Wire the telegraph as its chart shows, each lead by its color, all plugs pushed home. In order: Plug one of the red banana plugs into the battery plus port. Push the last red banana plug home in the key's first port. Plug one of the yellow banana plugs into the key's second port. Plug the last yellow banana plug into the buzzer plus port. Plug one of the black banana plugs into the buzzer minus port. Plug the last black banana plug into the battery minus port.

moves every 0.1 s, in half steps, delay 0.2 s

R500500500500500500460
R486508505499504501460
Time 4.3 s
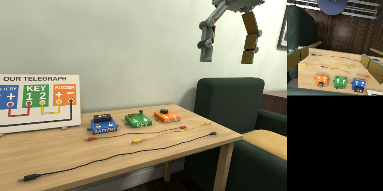C514 R563500361500600500408500461176e613334291

R465522512496512504460
R440538523494520505500
R423550531491526508460
R412554533490528509460
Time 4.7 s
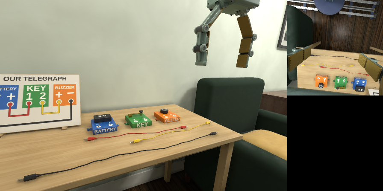C514 R558503362499600498406498466158e611335294

R409556535491530511460
R407554534492530512460
R407554534492530512460
R409556535492528512460
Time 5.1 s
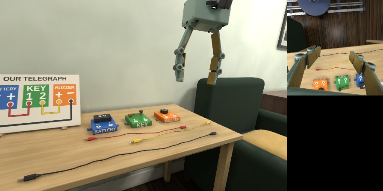C514 R541514369494599492401493486100e598345308

R409554535492528512460
R409554535495530512466
R409554535495530512500
R407554534493530514500
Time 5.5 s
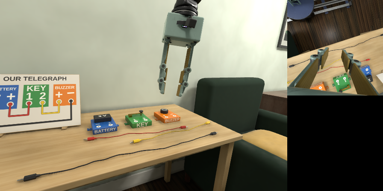C514 R522525376487598487401488507042e586357321

R406554535492530515500
R406554535492532515500
R407554534492534515500
R409552535491534514500
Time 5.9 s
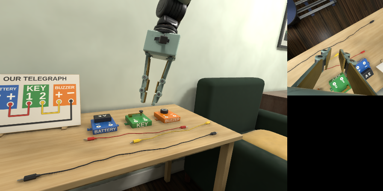C514 R503536383479596484405484528030e576370331

R409554535491534514500
R413552534489536515500
R417550530489536515500
R423546531489536515500
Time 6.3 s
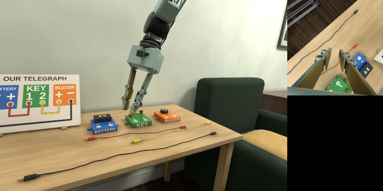C514 R484548390470594482416483551030e566384339

R427544527488536513500
R436538524488536513500
R443534523487536512500
R452530521484536512500
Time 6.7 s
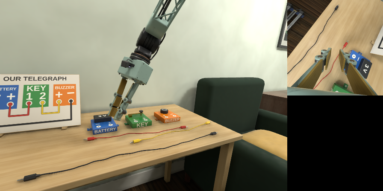C514 R469557395460590482432485572030e559398346

R459528517484536512500
R468524512484534509500
R477518510484534509500
R485512508485530508500
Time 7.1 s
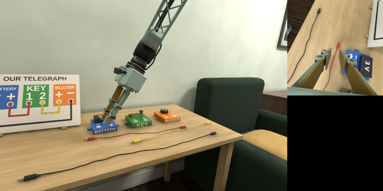C514 R460564399452586482453492588030e556408350

R494510502488522505500
R499502501493514504500
hold
hold
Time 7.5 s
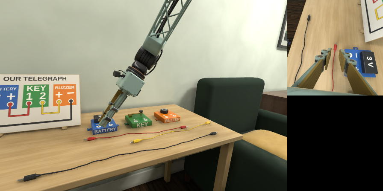C514 R457566400446582483470500595030e555411352

R500500500
hold
R492510497498500507500
R481524493495498518500
R474536491491498526500
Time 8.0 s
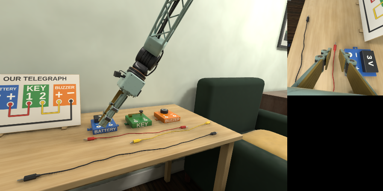C514 R457566400445582483471500596030e556411352

R472538493489500533500
R475536493491500535500
R476540494491500535500
R480538496491500532500
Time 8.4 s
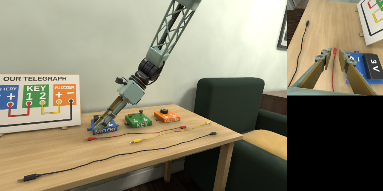C514 R452572398434572479470500596030e555420358

R485534498491500526500
R489526496495500518500
R492522497
R495514497
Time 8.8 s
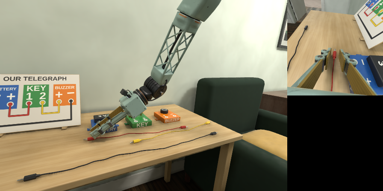C514 R448579398421557475470500595030e555435365

hold
hold
R500498500500500500470
hold
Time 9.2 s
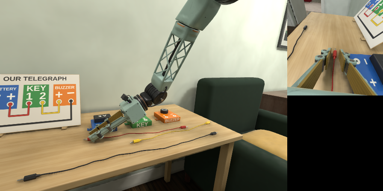C514 R447583397419553474470500595030e555440366

hold
hold
hold
hold
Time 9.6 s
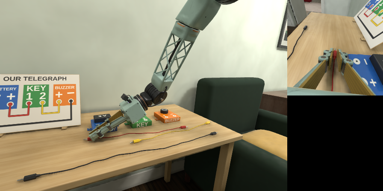C514 R447583397419553474470500595014e555440366

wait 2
R501484501506500500500
R501468501511498501500
R504460502521494497500
R504466502530492495500
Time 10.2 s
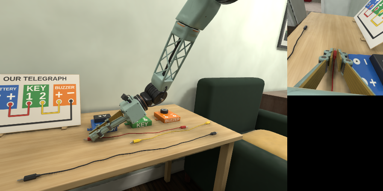C514 R447582397419553475470499595013e555439366

R504468504536490492500
R507470507537490491500
R508472509536490490500
R509474508536490490500
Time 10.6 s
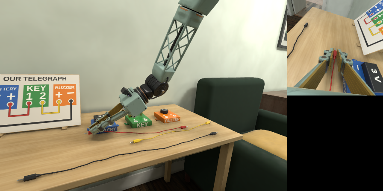C514 R447575397420557481466484593013e555427361

R509474508536488490500
R508476509536488490500
R509478510535488488500
R511480509536488487500
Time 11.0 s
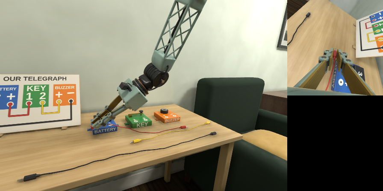C514 R449569400425566492457460581013e555416355

R511480512535486485500
R512482511534486484500
R511484512532486485500
R512484511532486485500
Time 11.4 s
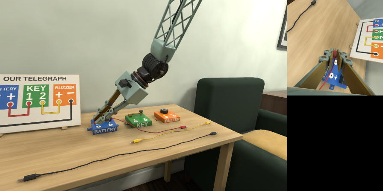C514 R452564402431572503446446564013e555407349

R512488513532486482500
R512488513532484482500
R512490513531484481500
R512492513531484481500
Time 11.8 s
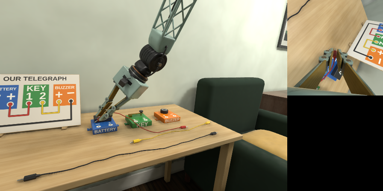C514 R454561404437577512434439544013e554401343

R510494515530484479500
R510496515530484479500
R509498513528484478500
R511500512527484476500
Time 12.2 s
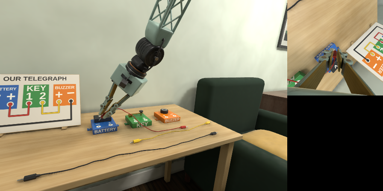C514 R457560407445581522422441522013e553397339

R510500515527484476500
R508502515526482475500
R506506513526482475500
R505506514524482473500
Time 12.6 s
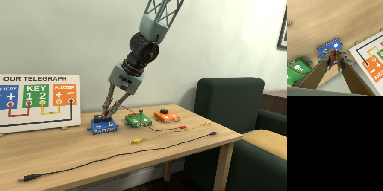C514 R459559410454583531412452501013e550395335

R505510514523482475500
R508512509520482472500
R494504521522482473500
R508520506517484471500
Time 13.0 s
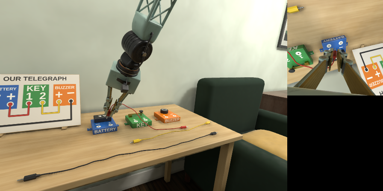C514 R462562412465585539407470481013e546396331

R501514510516482473500
R497514508516486478500
R497514508511492485500
R497514508508496491500
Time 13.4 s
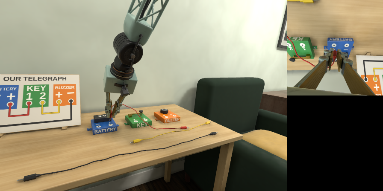C514 R462563415474585546407490465013e542400329

R498510504
hold
hold
hold
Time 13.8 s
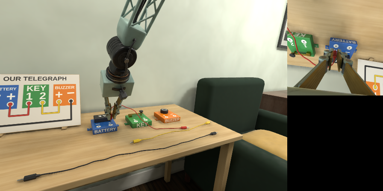C514 R461566416479585549408500461013e538403328

R499504499
R499508499
R499512499
R499512499
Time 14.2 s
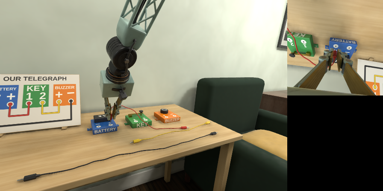C514 R461566416479584549408500461013e538404328

R500514500
R500514500
R500514500
R500514500
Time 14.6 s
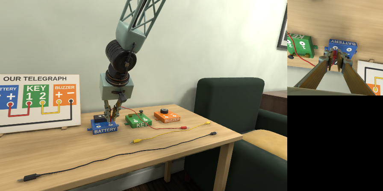C514 R461569416479584549408500461013e537405329

R500514500
R500514500497498500500
R500514500
R500512500
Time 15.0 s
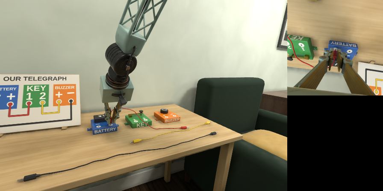C514 R461571416479584550408500461013e536407329

R499512499
R499514499499500499500
R499516499
R500518500497500500500
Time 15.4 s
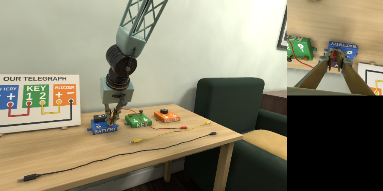C514 R461573416479585549408500461013e536408330

hold
hold
hold
hold
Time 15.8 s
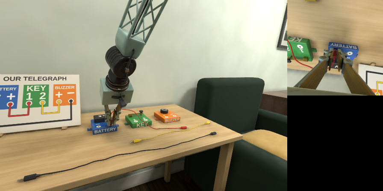C514 R461574416479585549408500461013e536409330

R499504499
R499500499500500500500
R499498499501500501500
hold
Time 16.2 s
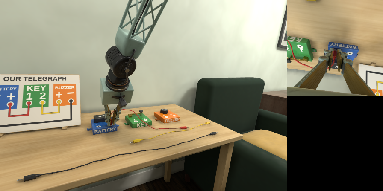C514 R461574416480585549408500461013e536409330

hold
hold
R500500500
R500502500500500500510
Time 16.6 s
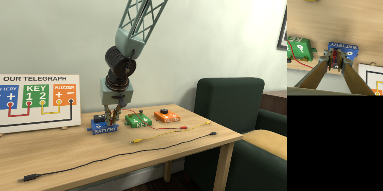C514 R461574416479585549408500461013e536409330

R500502500500500500508
hold
hold
hold
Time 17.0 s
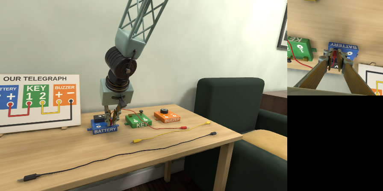C514 R461574416479584550408500461020e535409330

hold
R512488487497494500500
R524476476497488500500
R537466475496478501500
R545472482491468502500
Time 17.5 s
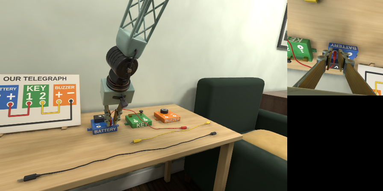C514 R462574415479585549408500460022e536408330

R559478488487462501500
R569480490484462500508
R564486494486470502500
R560494495487478501500
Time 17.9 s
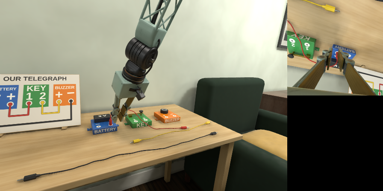C514 R472566411468586539420498440021e546397333

R550496496489480499500
R551500498489480496500
R565496504488478495500
R580494509486472493500
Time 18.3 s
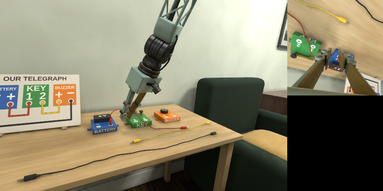C514 R482564411463589527431493428030e558391339

R594492513484468490500
R599492519482466486500
R598496520484468482500
R596498522487468477500
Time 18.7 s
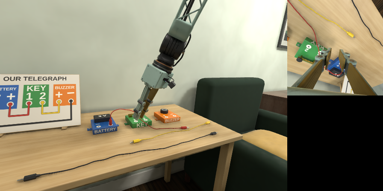C514 R498562413464592512446490417030e569389346

R586500522490468474500
R582502524492470473500
R574504523495472470500
R567504521495474467500
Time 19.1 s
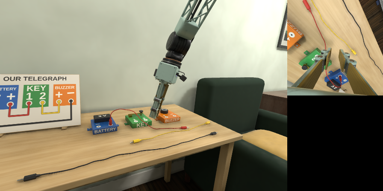C514 R517562417476597498465489407030e578390353

R557504519498474464500
R553506520501474465500
R544506517502476463500
R539508517502478463500
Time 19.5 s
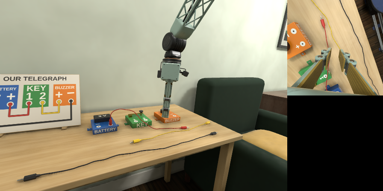C514 R531562421497600492481492402029e578394357

R533510516504478462500
R529508515504478462500
R522508510507478462500
R518510511507478462500
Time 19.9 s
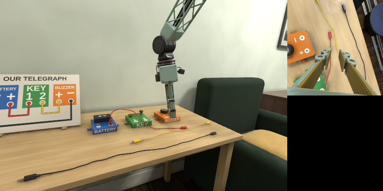C514 R539564424521598494495495400030e572401357

R514508509508478461500
R508510509509478462500
R504508504508480466500
R501506504509484474500
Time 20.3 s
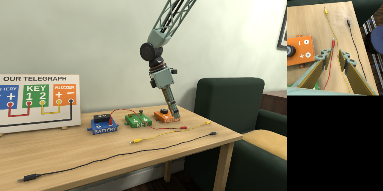C514 R543565426544590502509498400030e561409356

R500504503507490483500
R497502500503496492500
R499500501
hold
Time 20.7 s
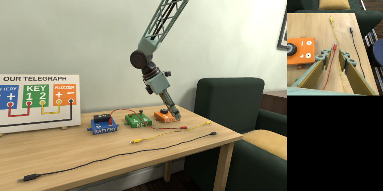C514 R543566427556582510518500402030e553416353

hold
R506510500503500492500
R518522503504500480500
R527534506506500471500
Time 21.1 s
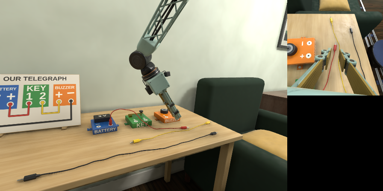C514 R543566427557582510518500402030e552417353

R529538506506500468500
R528538505508500466500
R525540504506498465500
R521538503506498468500
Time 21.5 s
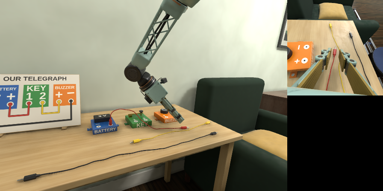C514 R548573428570570512518500402030e547429355

R517534501506498473500
R513528502504500483500
R510524502503498492500
R507514502
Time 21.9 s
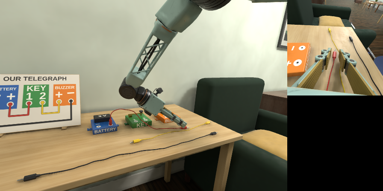C514 R552580429582555515518499402030e540447356

hold
R500502500500500500500
R500500500500500500470
hold
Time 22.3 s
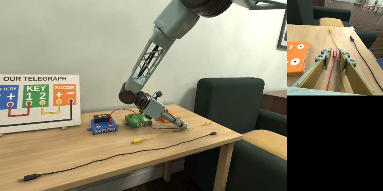C514 R553582429583553516518500402030e539452357

hold
hold
hold
hold
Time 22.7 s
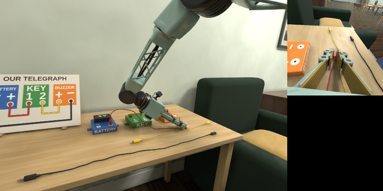C514 R553582429583553516518500402014e539452357

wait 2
R499486499498502504500
R496472498498504510500
R493466498496510522500
R489472499494516532500
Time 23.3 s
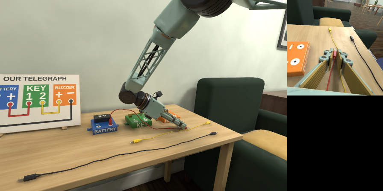C514 R553582429583553515518500402013e539451357

R489476499493518538500
R484478500493520541500
R483478499493520541500
R480480499493520541500
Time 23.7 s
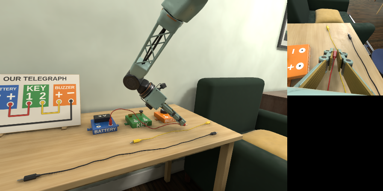C514 R551576429573568508510500401013e546437358

R477478499496518541500
R475478498496518541500
R472478498496520541500
R470480500498522540500
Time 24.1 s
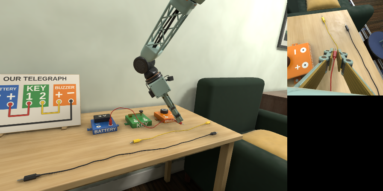C514 R548572428557582499499499400013e557423360

R469480498499522541500
R466482498500522540500
R465482499500522540500
R460482498500522540500
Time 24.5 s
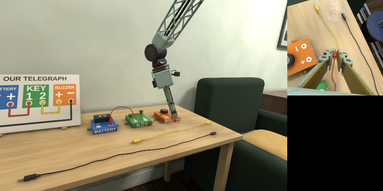C514 R541568428530595491485496401013e567411361

R457482500502524538500
R456482499503526537500
R453484499505526536500
R452484497506526534500
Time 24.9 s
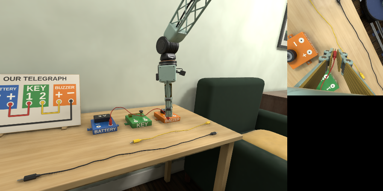C514 R534564427505599491472492404013e576401360

R449486500508528533500
R446488499508530530500
R443490499510532526500
R443490499511532525500
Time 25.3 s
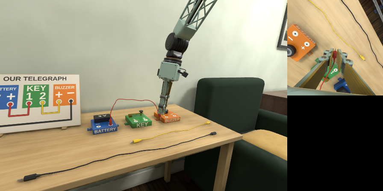C514 R524561427482598497456489411013e581394358

R442494501514532522500
R443496502516534518500
R443498502516536512500
R446502502516536510500
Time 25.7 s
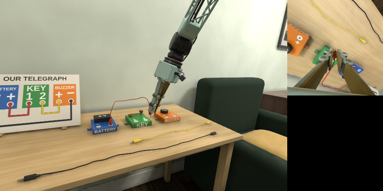C514 R512560427467594509439486422013e580390354

R452506503518534505500
R459508505517534501500
R463510503516534500500
R466512506516536497500
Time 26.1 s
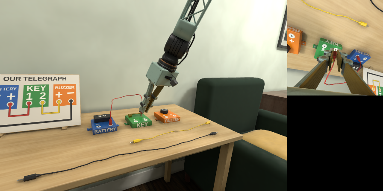C514 R502560427465589528423489438013e572389348

R470516508516536494500
R481518503513532491500
R483514507510524494500
R491516505507516496500
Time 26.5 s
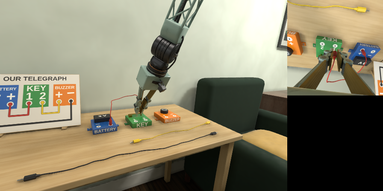C514 R496563428474586543410495457013e561392342

R494512505504508496500
R497506503501504499500
hold
hold
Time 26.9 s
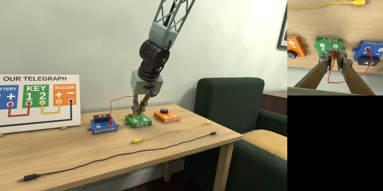C514 R493566429483585550405500468013e554396339

R500502500
R500510500
R499516499
R497518500
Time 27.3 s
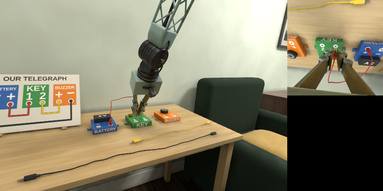C514 R493566429484585550405500469013e554397339

R500514500
R500514500
R500514500
R500514500
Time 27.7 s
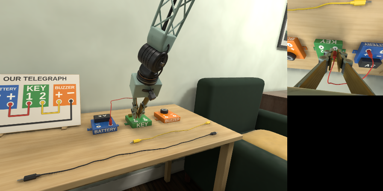C514 R493569429484585550405500469013e552399340

R500514500
R500516500
R499516499
R499512499497500500500
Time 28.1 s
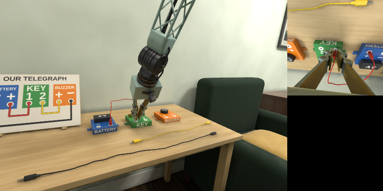C514 R493571429484585551405500469013e552400341

R500514497
R501516499
R501518499
hold
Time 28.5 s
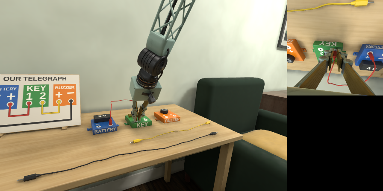C514 R493572429484585550405500469013e551401341

hold
R500508497
R500502497496500498510
R500500497496500498509
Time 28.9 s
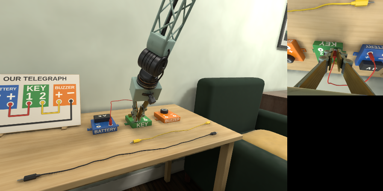C514 R493573429484585551405500469013e551402341

hold
R500502500499498501500
hold
hold
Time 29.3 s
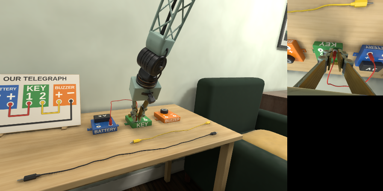C514 R493573429485586549405500470022e551401341

hold
R500496500
R500494503503500500478
hold
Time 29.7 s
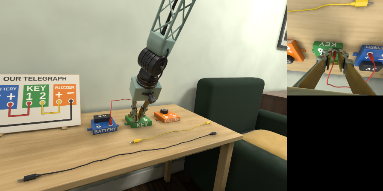C514 R493573429484586549405500469022e552401342

hold
hold
hold
hold
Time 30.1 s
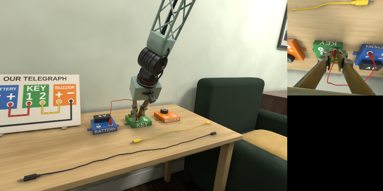C514 R493572430484585550405500469014e552401341

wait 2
R500504500
R500508500
R500510500
R500514500497500500500
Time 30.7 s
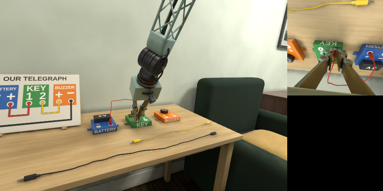C514 R493572430484585550405500469013e552401341

R500516500
R500518500
hold
R500512500
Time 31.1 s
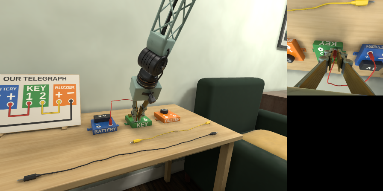C514 R493573430484585550405500469013e551402341

hold
R501510499497500500500
hold
hold
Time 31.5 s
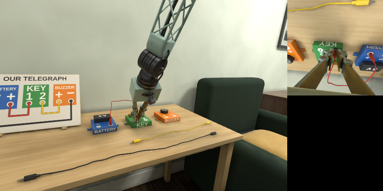C514 R493573430484585550405500469013e551402342

R500504497
R500500497500500500500
hold
hold
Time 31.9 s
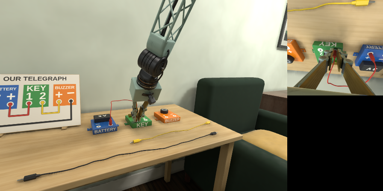C514 R493573430484585550405500469013e551402342

R500498500
hold
hold
R500500500
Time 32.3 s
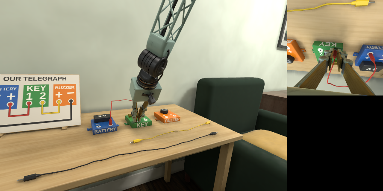C514 R493573429484585550405500469013e551402342

R500502500500500500510
R500502500500500500508
hold
hold
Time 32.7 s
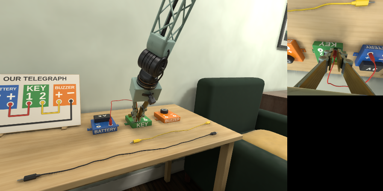C514 R493573429484585550405500469013e551402342

R500502500
hold
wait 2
R505486485497502503500
R510474469494504505500
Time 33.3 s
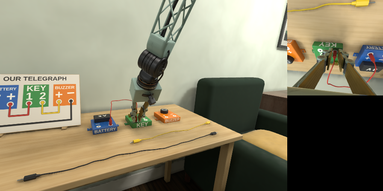C514 R493574429484585550405500469021e551402342

R512468463488510513500
R514478464480516520500
R516482467476520524500
R518480466474522525508
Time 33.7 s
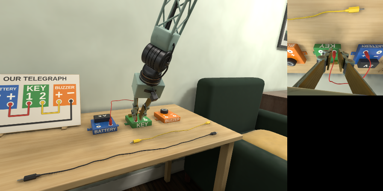C514 R494569424480586547404492474022e554397340

R515484468473522524500
R516488467472522522500
R519490467472522522500
R519492467470522521500
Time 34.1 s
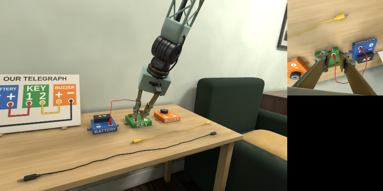C514 R497565417472589536404473492030e561390340

R518494469471522518500
R518498469469522516500
R517496471468522515500
R516498475468522515500
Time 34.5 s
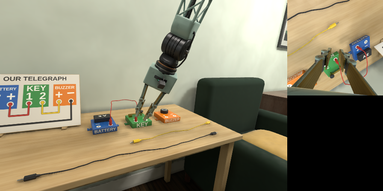C514 R500562412466590526408462511030e568386342

R513498478467522513500
R510500478468520512500
R513502481467522511500
R511502482465522509500
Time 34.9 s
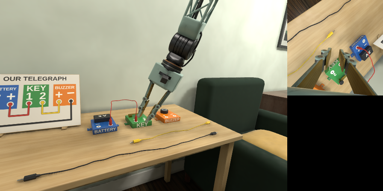C514 R503561406459591512417458537030e573385345

R511504485467522508500
R509504486466520506500
R506506489466520506500
R506510492464522505500
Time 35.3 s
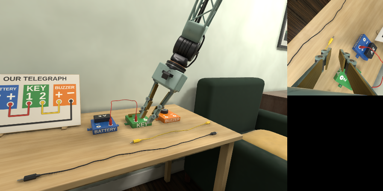C514 R505562402455589499427465559030e578386350

R506512492466522504500
R504510496466520501500
R503512497466518501500
R501514501467518499500
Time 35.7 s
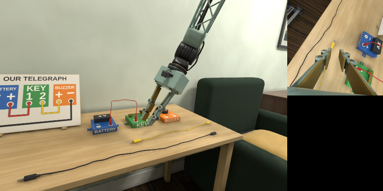C514 R506564400452586485439479576030e580392356

R500512503472516498500
R500510503480510499500
R499506501490504501500
hold
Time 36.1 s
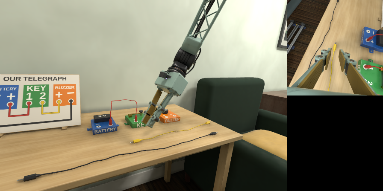C514 R507566401451583473448498586030e582399363

hold
hold
R491514492494502511500
R478528484487504522500
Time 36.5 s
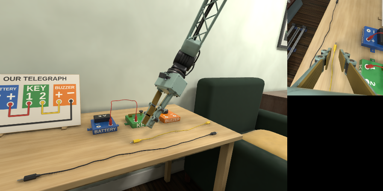C514 R507566401451582471449500586030e582402364

R474540483484504527500
R474538483484504530500
R478536487485506532500
R481538490484506530500
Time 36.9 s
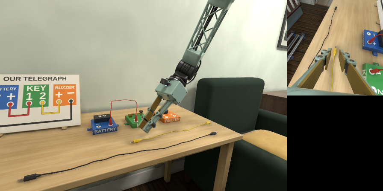C514 R503571398442574467450500587030e582409369

R484534490487504528500
R486532493490504522500
R490526495493504514500
R495520497
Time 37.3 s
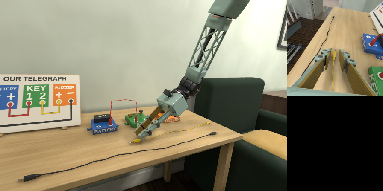C514 R499579396428557461453500588030e584425378

R497512497
hold
hold
R500500500500500500470
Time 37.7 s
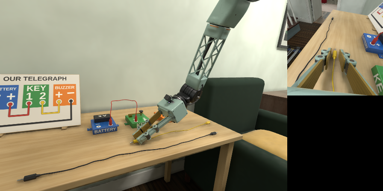C514 R498583395425553461454500589030e583432381

hold
hold
hold
hold
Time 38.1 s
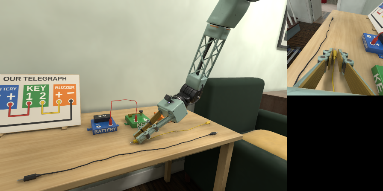C514 R498583395425553461454500589014e583432381

hold
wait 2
R499482501506498500500
R501466504513496499500
R504458507523494496500
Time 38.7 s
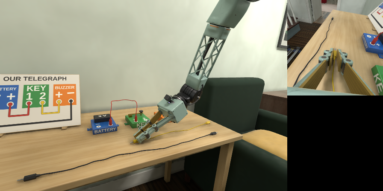C514 R498583395425553461454500589013e583432381

R504462510532490493500
R503466513537488491500
R505468517539488490500
R506470522539488490500
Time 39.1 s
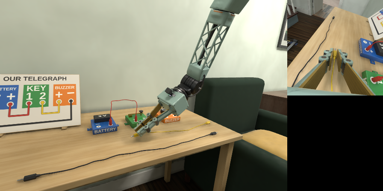C514 R498575397427560468450485585013e584421376

R506470522538486488500
R506472524538486488500
R507474526538486488500
R508478527538486488500
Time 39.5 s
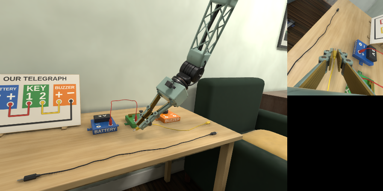C514 R499568401433572479441466573013e583407368

R508478530536486487500
R508480533536486487500
R509482535535486485500
R509486535536484484500
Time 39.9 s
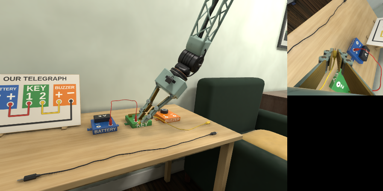C514 R501564407440580492431454556013e582397361

R508486533536484484500
R509490535535484482500
R508492536535486482500
R508492536534484481500
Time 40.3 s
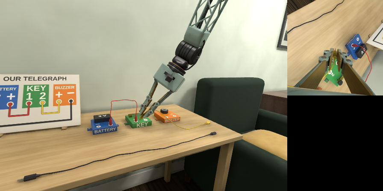C514 R503561414448585506421450535013e581390355

R508496536534484481500
R508498536532484479500
R506502534531484478500
R507502532530482476500
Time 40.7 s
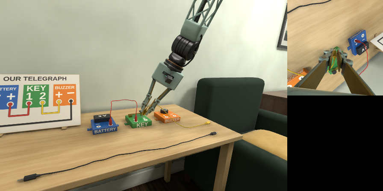C514 R505559422457588520412454513013e578387350

R507506532531482475500
R505510530530482476500
R501512528528482475500
R501514526527482473500
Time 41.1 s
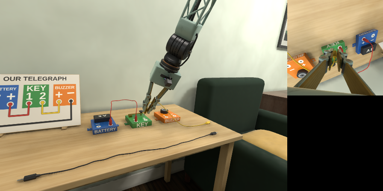C514 R506560428467589533406468492013e573387347

R500514524527484473500
R503518516523486475500
R498514515520486477500
R496516511512492484500
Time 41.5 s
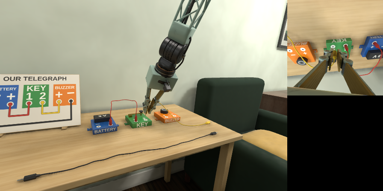C514 R507562434477586545404487475013e567390346

R497518505506496489500
R498512504504498496500
hold
hold
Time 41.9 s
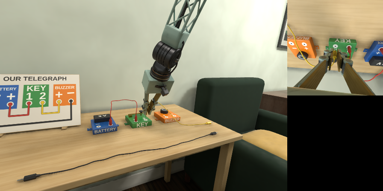C514 R507566435484585550405500469013e562394345

hold
R501510501
R501518501
R500522503
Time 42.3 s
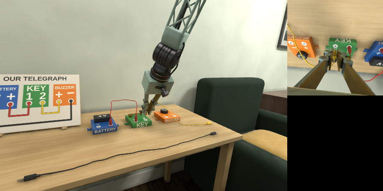C514 R507566435483585551405500469013e561394345

R500516500
R500514500
R500514500
R500514500
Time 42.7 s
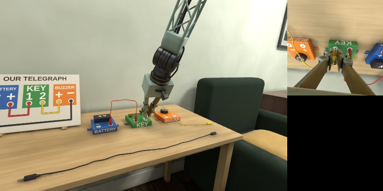C514 R507570436483585551405500469013e561397346

R500514500499500499500
R500516500
R500514500
R500512500
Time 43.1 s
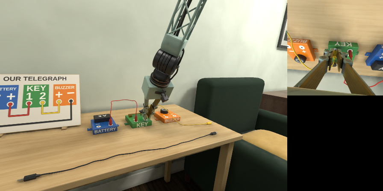C514 R507572436484585550405500469013e560399347

R500516500
R500516500497500500500
R500518500
hold
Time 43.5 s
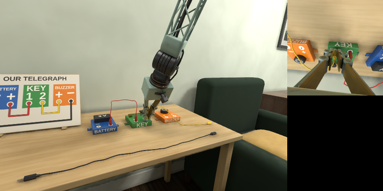C514 R507573436484585551405500469013e559400347

hold
hold
R500504500
R500500500500500500500
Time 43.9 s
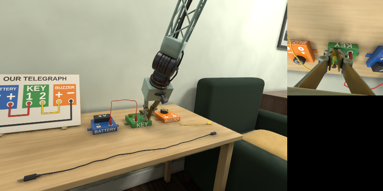C514 R507574436484585550405500469013e559400348

hold
hold
R500498500
hold
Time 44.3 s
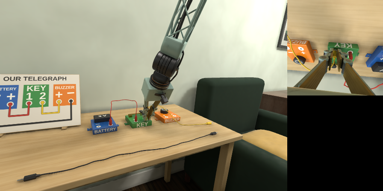C514 R507574436484585551405500469013e559400348

hold
R500500500500500500500
R500502500501500501510
R500504500500500500508
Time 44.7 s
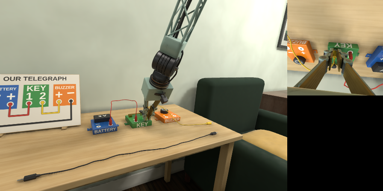C514 R507574436484585550405500469013e559400347

hold
hold
hold
hold
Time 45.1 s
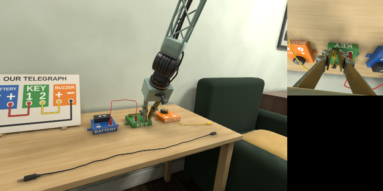C514 R507574436483585551405500469021e559401348

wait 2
R511486488499496499500
R521474476496490498500
R534466472492478497500
R542474479488470495500
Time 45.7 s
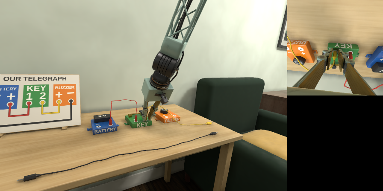C514 R507574435483585550405500468022e560400347

R556480485486464493500
R563476490486462493508
R574482493484464490500
R584484498485464489500
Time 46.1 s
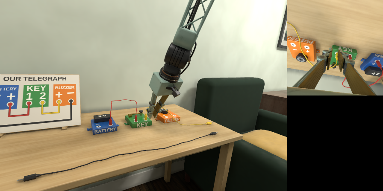C514 R515567430478588542413501451022e570391348

R594488500485466486500
R594490507485466484500
R597492510486468481500
R594494513487468479500
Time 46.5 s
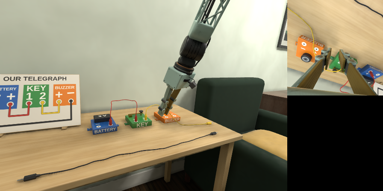C514 R529564430476592530426502433029e584385352

R588496515489470478500
R587498517489470475500
R584502519492470473500
R581502519493472471500
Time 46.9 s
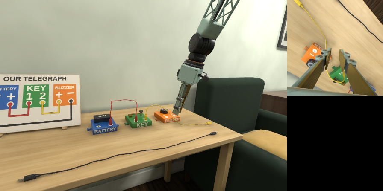C514 R550562432483597516446504416030e594384357

R573502519495472470500
R567502518495474470500
R560504516493474468500
R556506518495474467500
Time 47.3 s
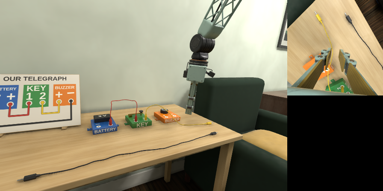C514 R566562436497600508466507406029e598386360

R547508517496474466500
R543508515496474466500
R536508514496476466500
R533508513498476464500
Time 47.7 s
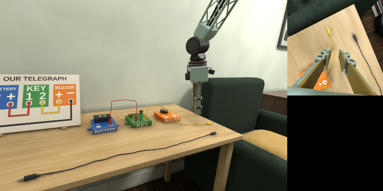C514 R578563439515599505486507401030e596391363

R525508513499476466500
R519508510499474466500
R514510509498474464500
R508510509499476466500
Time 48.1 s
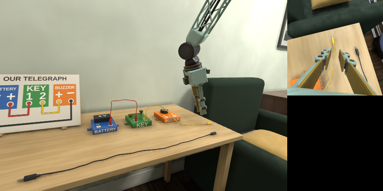C514 R585564442535593507505505400030e589397365

R504510507500480473500
R501506504501486480500
R499502501502492487500
hold
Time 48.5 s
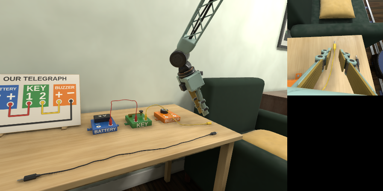C514 R587566444551585512521501402030e581405366

hold
hold
R513516502502498487500
R524528503506496476500
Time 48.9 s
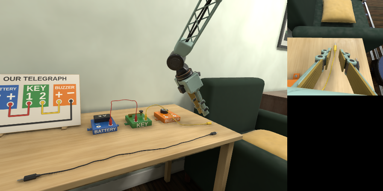C514 R587566444556582514525500403030e578407366

R527542506508496469500
R525538504511494467500
R524538506511494467500
R521538506512494468500
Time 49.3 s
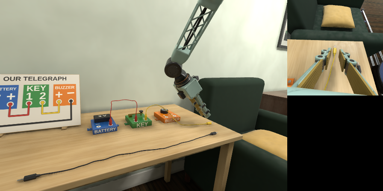C514 R591571444565574517526499404030e573415368

R518534505510494472500
R514532504507494478500
R511528504504496486500
R507522502
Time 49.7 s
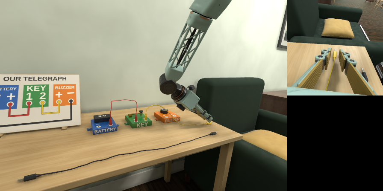C514 R595578446578558524529500404030e566431370

hold
R501504499
hold
R500500500500500500470
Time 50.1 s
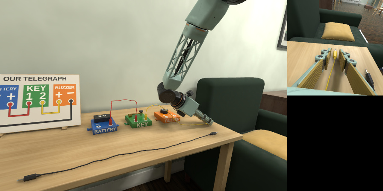C514 R597582446581553526531499405029e564438372

R500500500
hold
hold
hold
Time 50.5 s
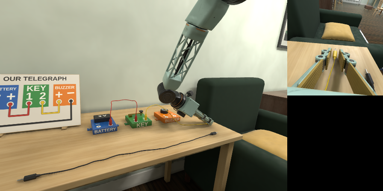C514 R597582446581553526531500405023e563438372

hold
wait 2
R497484500501502504500
R494470500504506510500
R492464499504512520500
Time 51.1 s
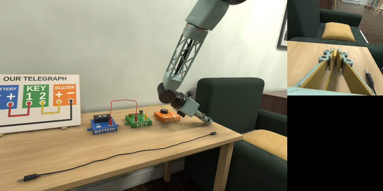C514 R597583446581553526531499405013e563438372

R489470499502518530500
R487474498502520536500
R483474499503522537500
R479474500503522537500
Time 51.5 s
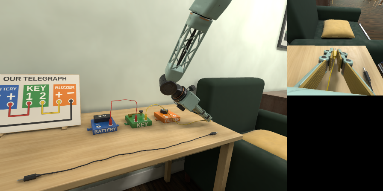C514 R595577446577559524526505404013e567428370

R477476501503522537500
R476476500505520539500
R472476501505520539500
R467478499505520539500
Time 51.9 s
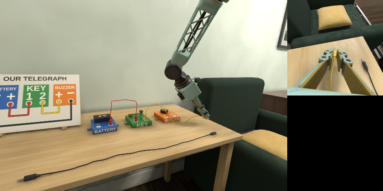C514 R591572446562577515507513401013e576415369

R466480501505522539500
R463480501505522539500
R463480501506522537500
R459482499506522537500
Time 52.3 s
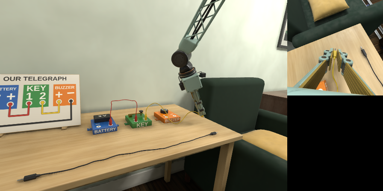C514 R585567446543589512490518402013e584403366

R455484500506522537500
R453484501508522536500
R453486501508522536500
R450486501508524536500
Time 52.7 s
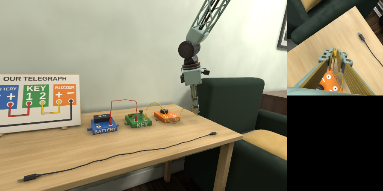C514 R576563445523597512470519406013e591394364

R450488501509524535500
R449490502508526533500
R448490501509526532500
R446496502509526532500
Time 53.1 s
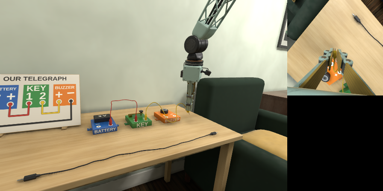C514 R566561446503599516451516414013e595389361

R446498502511528530500
R449498502511530528500
R450502504511530525500
R451506505514530522500
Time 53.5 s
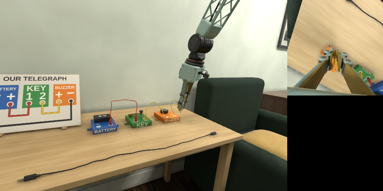C514 R555560446488596524433509427013e596386359

R453508507514532519500
R458512507515534516500
R464514508513534515500
R470516508514532509500
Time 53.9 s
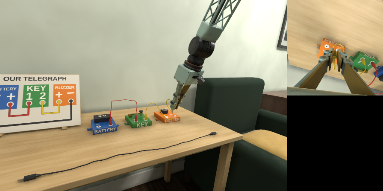C514 R546561447480591536417503444013e592386358

R481518506511526506500
R487518506510520505500
R494520505507514502500
hold
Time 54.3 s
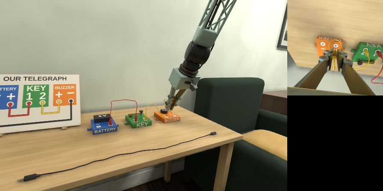C514 R540564448481586547407500463013e585389356

hold
R499502499
hold
hold
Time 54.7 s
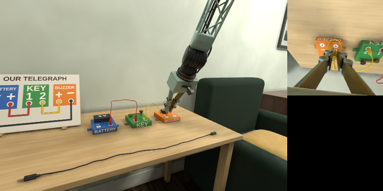C514 R539566449484585551405500469013e582391357

hold
R500508500
R501516499
R501520499
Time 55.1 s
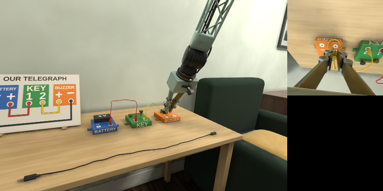C514 R539566449484585551405500469013e582391357

R499516499
R499514499
R500514500
R500514500
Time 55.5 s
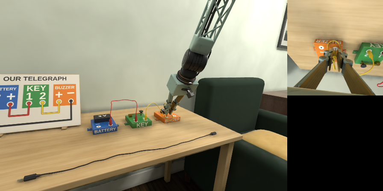C514 R539570449483585551405500469013e581394358

R500514500497500500500
R501516499
R501514499
R500514497
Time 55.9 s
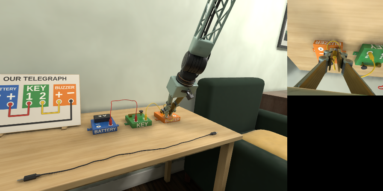C514 R539572449484585550405500469013e580396359

R499514499
R500516500496500498500
R500518500
hold
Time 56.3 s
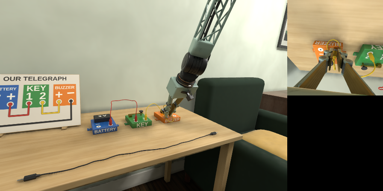C514 R539573449484584551405500469013e580396359

hold
hold
R500504497
R500500497501500501500
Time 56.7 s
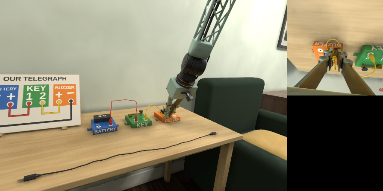C514 R539574449484585550405500469013e580397360

R500498497
hold
hold
R500500500
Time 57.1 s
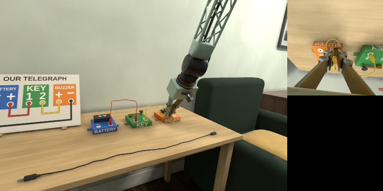C514 R539574449484584552405500469013e580397360

R500502500500498500510
R500502500499500499508
hold
hold
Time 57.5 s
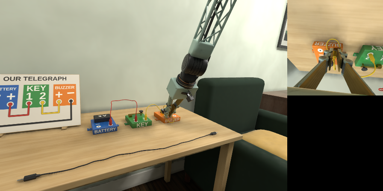C514 R539574449484585551405500469013e580397360

R500500500
hold
hold
hold
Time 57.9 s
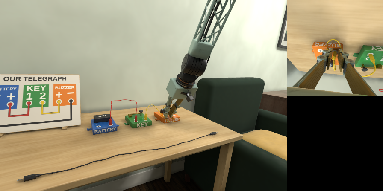C514 R539574449484585551405500469022e580397360

hold
R500498497
R507488483499496499500
R515476468495490497500
R522468459491480492500
R527472458487470488500
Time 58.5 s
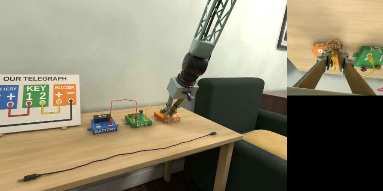C514 R540573446483585550405501467021e580396359

R530476455485464486500
R535478455485464486508
R538482456484468485500
R537486460485470484500
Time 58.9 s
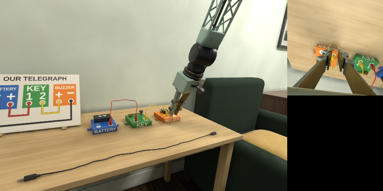C514 R545567438481590540415505448022e586387356

R537488460487470482500
R541490459487468479500
R542490460486468478500
R542492463486468478500
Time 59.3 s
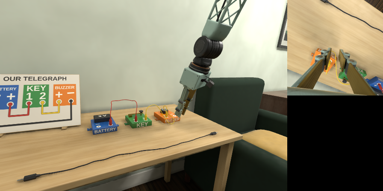C514 R552564429484594529429509430030e592381354

R539496463487468477500
R539496463489468475500
R537498467490468474500
R536498471490470474500
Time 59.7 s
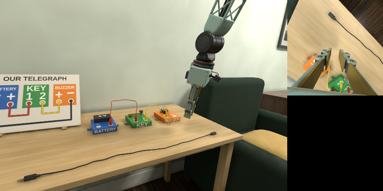C514 R561562421493598519449513415030e594378352

R533500474489470472500
R531500475490470471500
R528504478492470470500
R527504479493470471500
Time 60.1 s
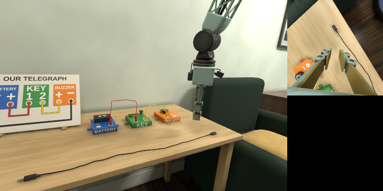C514 R568562415506599513471514405030e592377350

R525506483493470471500
R524506484493472468500
R519508486495472470500
R516508488495470470500
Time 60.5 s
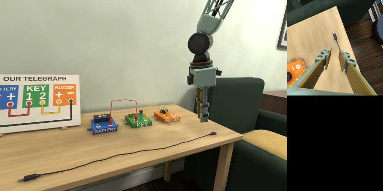C514 R574563411522597511494513401030e587379349

R515508492495470470500
R510508494496472469500
R509510498499472469500
R506510500499472469500
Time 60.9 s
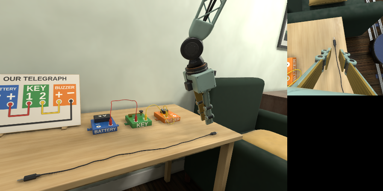C514 R577564409537592514517507402030e579384348

R503510500499476474500
R500508500498482480500
R501504501499488487500
hold
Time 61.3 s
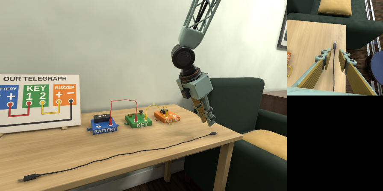C514 R578566409550584520536501407030e570390348

R500502500
hold
R500500500501500499500
R508510503505500490500
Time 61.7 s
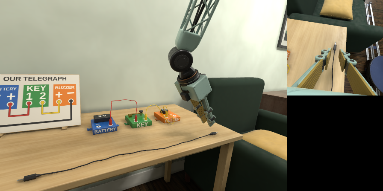C514 R578566409553582522539499408030e567392347

R521524508510500481500
R526538512512500474500
R529538512513500470500
R523538511515498468500
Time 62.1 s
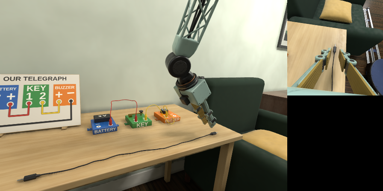C514 R580569410559577525539500408030e564397348

R522538510515498468500
R518536508513498472500
R515532505511498477500
R510526505508498485500
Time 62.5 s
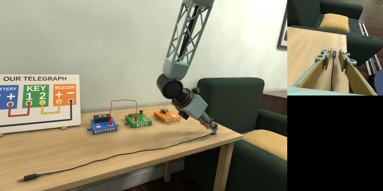C514 R585577412573561530539499408030e554414353

R507522505
R507514502
hold
hold
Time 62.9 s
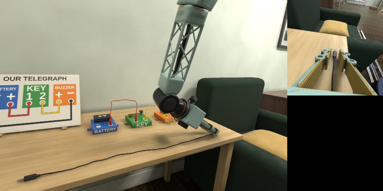C514 R588582413578553533539500408030e549426355

R499498501500498500470
hold
R500500500
hold
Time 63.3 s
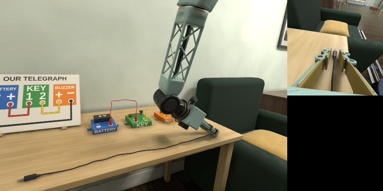C514 R588583413578553534540500408025e548427355

hold
hold
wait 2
R499486501501504504500
R497472503502508509500
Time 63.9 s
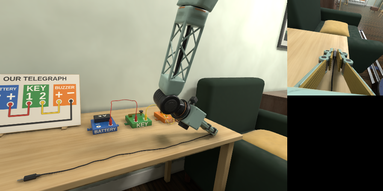C514 R588583413578553534540500408013e548427355

R496466504502514520500
R494472505500522527500
R494476508500526530500
R491476511501526531500
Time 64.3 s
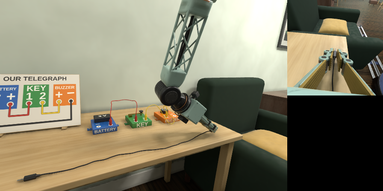C514 R587578414576557531535504407013e552420355

R489476512502526533500
R488476513501526534500
R486480515501524534500
R486480515504524534500
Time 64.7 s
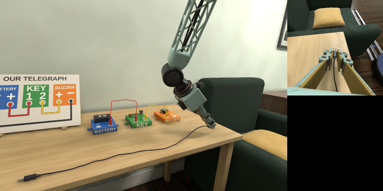C514 R585573416566573518514512402013e562408356

R485480516504524534500
R483480517504524534500
R482482522504524534500
R480482523505526533500
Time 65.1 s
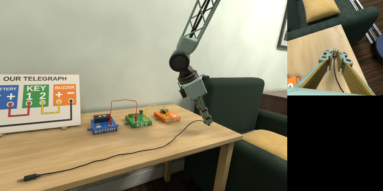C514 R582569419550586511495515401013e573398356

R479482524506526534500
R479482524506524534500
R477484525508524533500
R476486527508524533500
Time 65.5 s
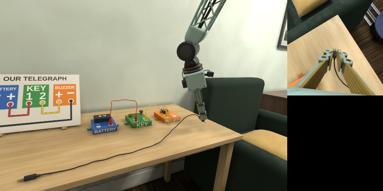C514 R578565423532594507474516405013e583390357

R473488529508526533500
R474488531509526532500
R472488532509526532500
R471488534512526532500
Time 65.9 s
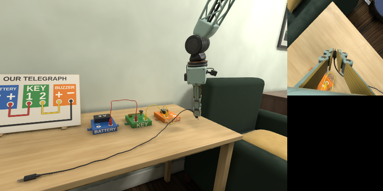C514 R572562429513599509454514412013e592385357

R471490536514526531500
R469492535512528529500
R469496535513528526500
R469498535514528525500
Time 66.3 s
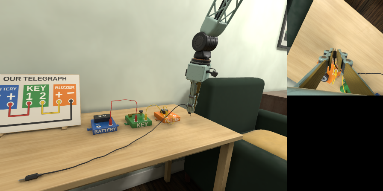C514 R566560436496599516436510424013e598382357

R468500536516530524500
R469502538517530522500
R471506536517532519500
R472508535517532517500
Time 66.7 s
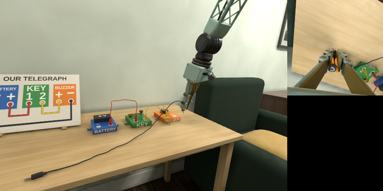C514 R560559444485595527420504440013e600382358

R472512532518532514500
R477516528518532511500
R483516523517532507500
R489516518514528504500
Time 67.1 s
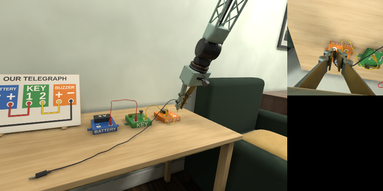C514 R555562450482589541409500459013e597385359

R493520514511522501500
R496522511507514499500
R497512505
hold
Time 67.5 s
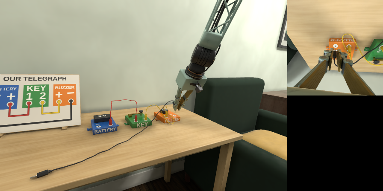C514 R553565454487585551403500476013e590389360

hold
hold
R500510500
R500518500
R499520501
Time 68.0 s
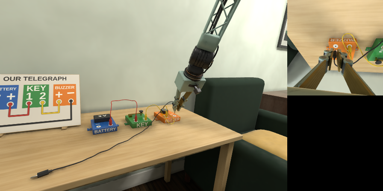C514 R552566455488585552403500477013e588391360

R500516500
R500512500
R500514500
R500512500
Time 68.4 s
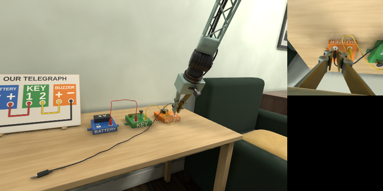C514 R552569455488585551403500477013e588394362

R499514499
R500516500499500501500
R500516500
R500512500497500500500
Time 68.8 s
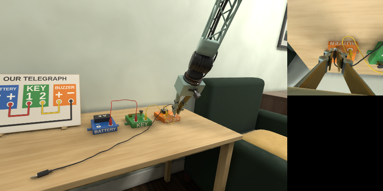C514 R552571455488585552403501477013e587395362

R499514499
R499516499
R499516499
R500516500
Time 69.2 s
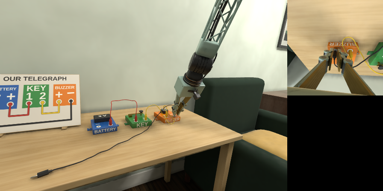C514 R552573455489585551403500478013e587396363

hold
hold
R499504499
R499500499500500500500
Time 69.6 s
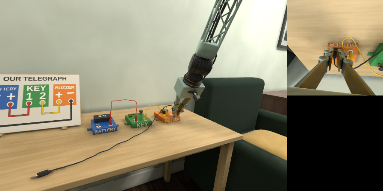C514 R552574455488585552403500478013e587397364

hold
hold
R500498500
hold
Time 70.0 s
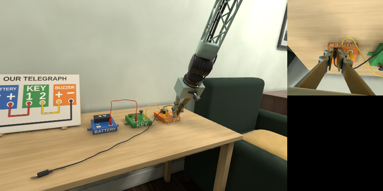C514 R552574455488584552403500478013e586397363

hold
R500500500
R499502499500500500510
R499504499501500501508
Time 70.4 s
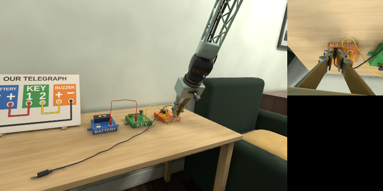C514 R552574455488585552403500477013e587397363

hold
hold
hold
hold
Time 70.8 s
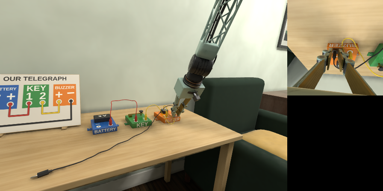C514 R552574454488585552403500478022e586397364

hold
R500478484
R492454467497500503500
R479432449492508512500
R468430443486518520500
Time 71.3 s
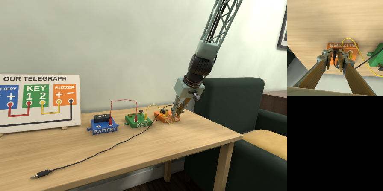C514 R552573454488585552402500478021e587396363

R453430435483522523500
R442432428480522523508
R434440428480518520500
R430446426480516520500
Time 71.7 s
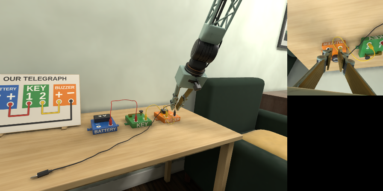C514 R546559442483586548402487488022e588382352

R424450426480514520500
R421458426479512519500
R415460425481510517500
R413464425481510517500
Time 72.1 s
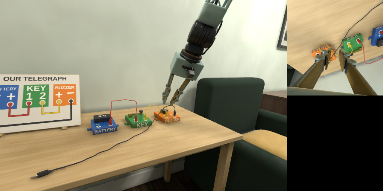C514 R532547427477589540404473503030e586372341

R411470426479510516500
R410476428478508514500
R407480428478506514500
R405484426478506514500
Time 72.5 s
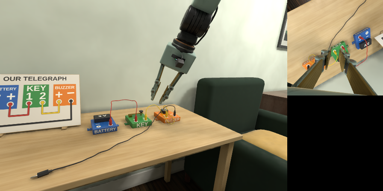C514 R516540412469590531408464515030e582367332

R407490425478508514500
R407494428477508513500
R404500427475508511500
R405504429475506511500
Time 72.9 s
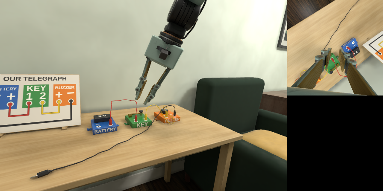C514 R497537396464591521413459526030e575366325

R405512429475508511500
R405518429474508510500
R404522430474510510500
R407528430473510508500
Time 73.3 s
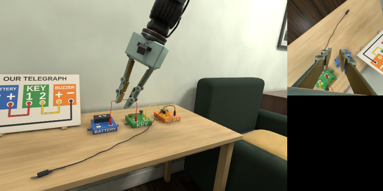C514 R479538382460591509417459538029e566370322

R408536432471512507500
R409542436468512507500
R412550439467514505500
R417554442464516505500
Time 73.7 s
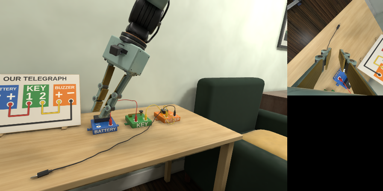C514 R460544368457590497422465552030e555378321

R427560450466520504500
R437562459464520502500
R451558471464522502500
R463552482466522501500
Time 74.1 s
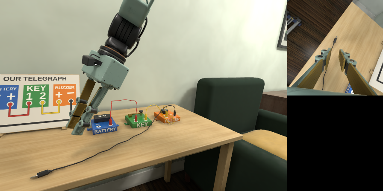C514 R444555356456588482429479568030e543392323

R479538492473518500500
R489522496482514500500
R497510500490508504500
hold
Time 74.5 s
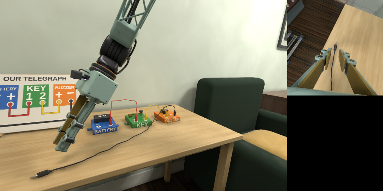C514 R436565352455584469440497580029e537406329

hold
hold
R489516494492500509500
R480530486486500520500
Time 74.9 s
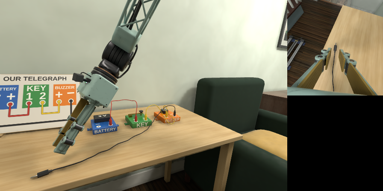C514 R436566352453582467443500582029e537408331

R475542484481500527500
R478538487480500528500
R481538490480500528500
R481540490480500528500
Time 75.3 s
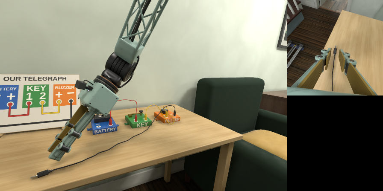C514 R432571349445574461442500582030e535416335

R484534490483502526500
R488532495487502522500
R492524494
R493520495
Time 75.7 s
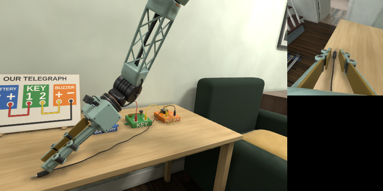C514 R429578347435560454442501582030e534431343

hold
R499506499
hold
R501500499500500500470
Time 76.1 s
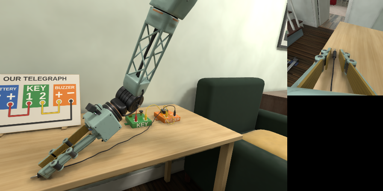C514 R427583346431553452443500582030e533438345

R500500500
hold
hold
hold
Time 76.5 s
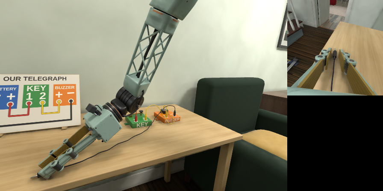C514 R427583346431553452443500582024e533438345

hold
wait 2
R501484501504500502500
R502468506510500502500
R505460512522498504500
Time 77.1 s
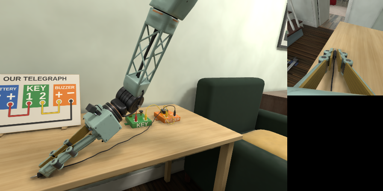C514 R427583346431553452443500582013e533438345

R505464517532496503500
R507468520538494504500
R508468525541494501500
R510470529540494500500
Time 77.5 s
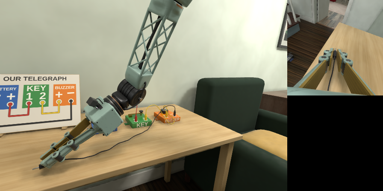C514 R428576348429557458442486580013e535428342

R512472532540494497500
R513474536540494497500
R513476539540492497500
R514478543539492495500
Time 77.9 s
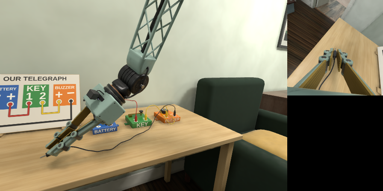C514 R429571353429564470439466572013e537415337

R514478543540492494500
R516480545539492493500
R515482548540492491500
R518486551539492490500
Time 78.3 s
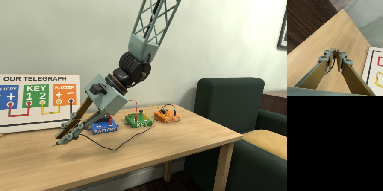C514 R433566362431571484435450557013e540406333

R518484551539492490500
R517486552539490487500
R518490554538490485500
R516490555536490484500
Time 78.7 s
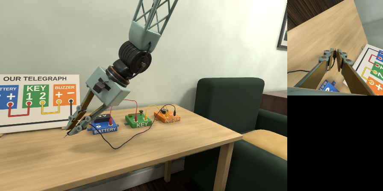C514 R437562373436577501428439534013e542399329

R516490555535490482500
R516494555534490481500
R515498556535490480500
R514500555534488478500
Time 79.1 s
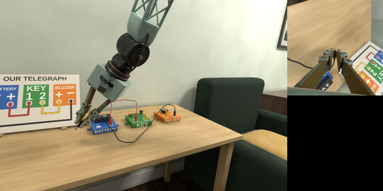C514 R440560384443581515420441512013e543396327

R514500552533488477500
R511500552530488476500
R508502552528488475500
R508508546527488471500
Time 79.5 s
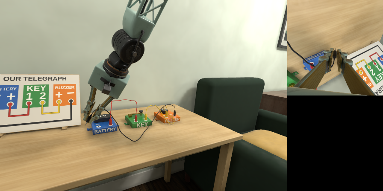C514 R444560394453583529412453492013e541396325

R501504547526486472500
R505510539523486469500
R505514533520486469500
R500514527519486473500
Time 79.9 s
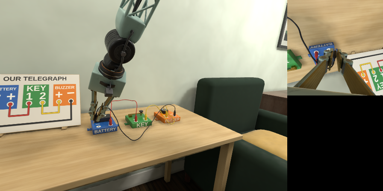C514 R446561404464584540407472475013e538400324

R499514520517488477500
R498514515512492484500
R496516511508496491500
R497512508503500495500
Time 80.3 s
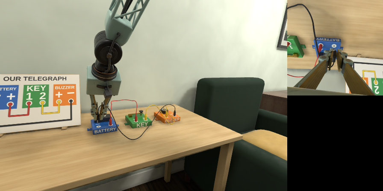C514 R448564409476585546407494463013e533405323

hold
hold
hold
R499510499
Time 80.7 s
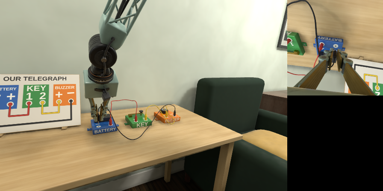C514 R447566410480585549408500461013e531408323

R499518499
R500520500
R500516500
R500514500
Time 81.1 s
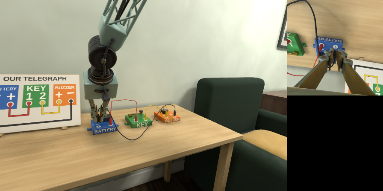C514 R447568410480585549408500461013e530409323

R500514500
R500514500
R501514499
R501516499
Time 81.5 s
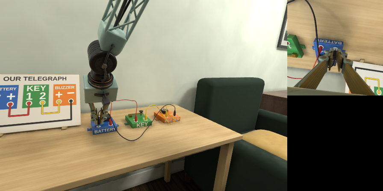C514 R447571410480585549408500462013e529412324

R500514500497498500500
R500512500
R499514499
R500516497
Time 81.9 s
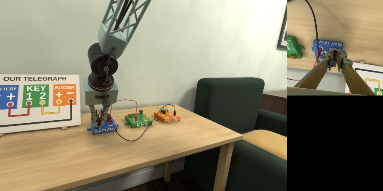C514 R447572410479584550408500461013e529413324

R499518499
hold
hold
R501510499497500500500
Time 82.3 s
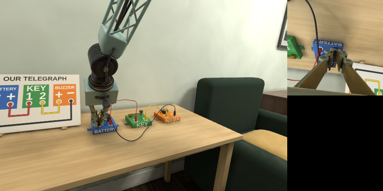C514 R447573410479584549408500461013e529413324

hold
hold
R500504497500500500500
R500500497
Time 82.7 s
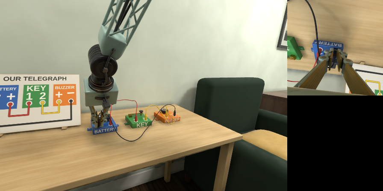C514 R447574410480585549408500461013e529414325

R499498499500500500500
hold
hold
hold
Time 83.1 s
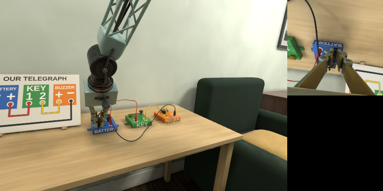C514 R447574410480585549408501461013e529414324

R500500500
R500502500501500501510
R500502500500500500508
hold
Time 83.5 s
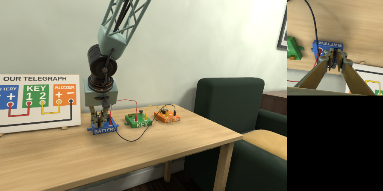C514 R447574410480585549408500461013e529414324

hold
R500502500
hold
hold
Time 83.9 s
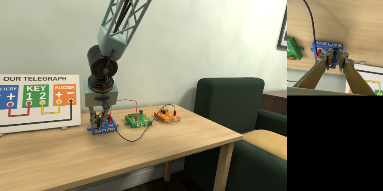C514 R447574410480585549408500461022e529414324

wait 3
R508478488
R517454471
R531428457
R544422450499500499528
R557420450
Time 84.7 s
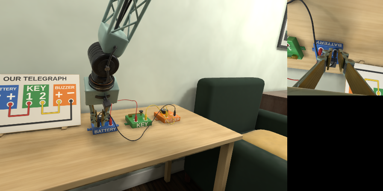C514 R448572409479584549408500461021e530409323

R564420449499500499540
R571428451497500497540
R574436454497502497540
R562448464497502497540
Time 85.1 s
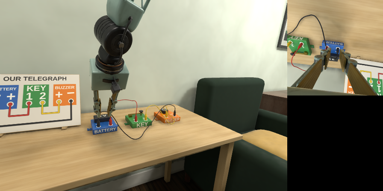C514 R459553397478584550408499460040e539390315

R545468476497502497531
R526486487
hold
hold
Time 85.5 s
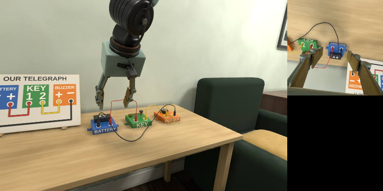C514 R470542390477584550408499460098e548376309

hold
hold
hold
hold
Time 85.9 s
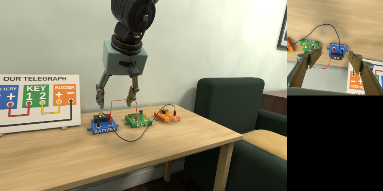C514 R472542389479584549408499461100e549376308

hold
hold
hold
hold
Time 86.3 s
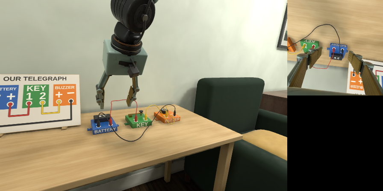C514 R472542389479585549408500461100e549376308

hold
hold
hold
hold
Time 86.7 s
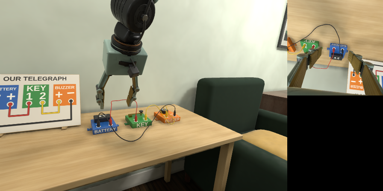C514 R472542389479585549408500461100e549376308

done
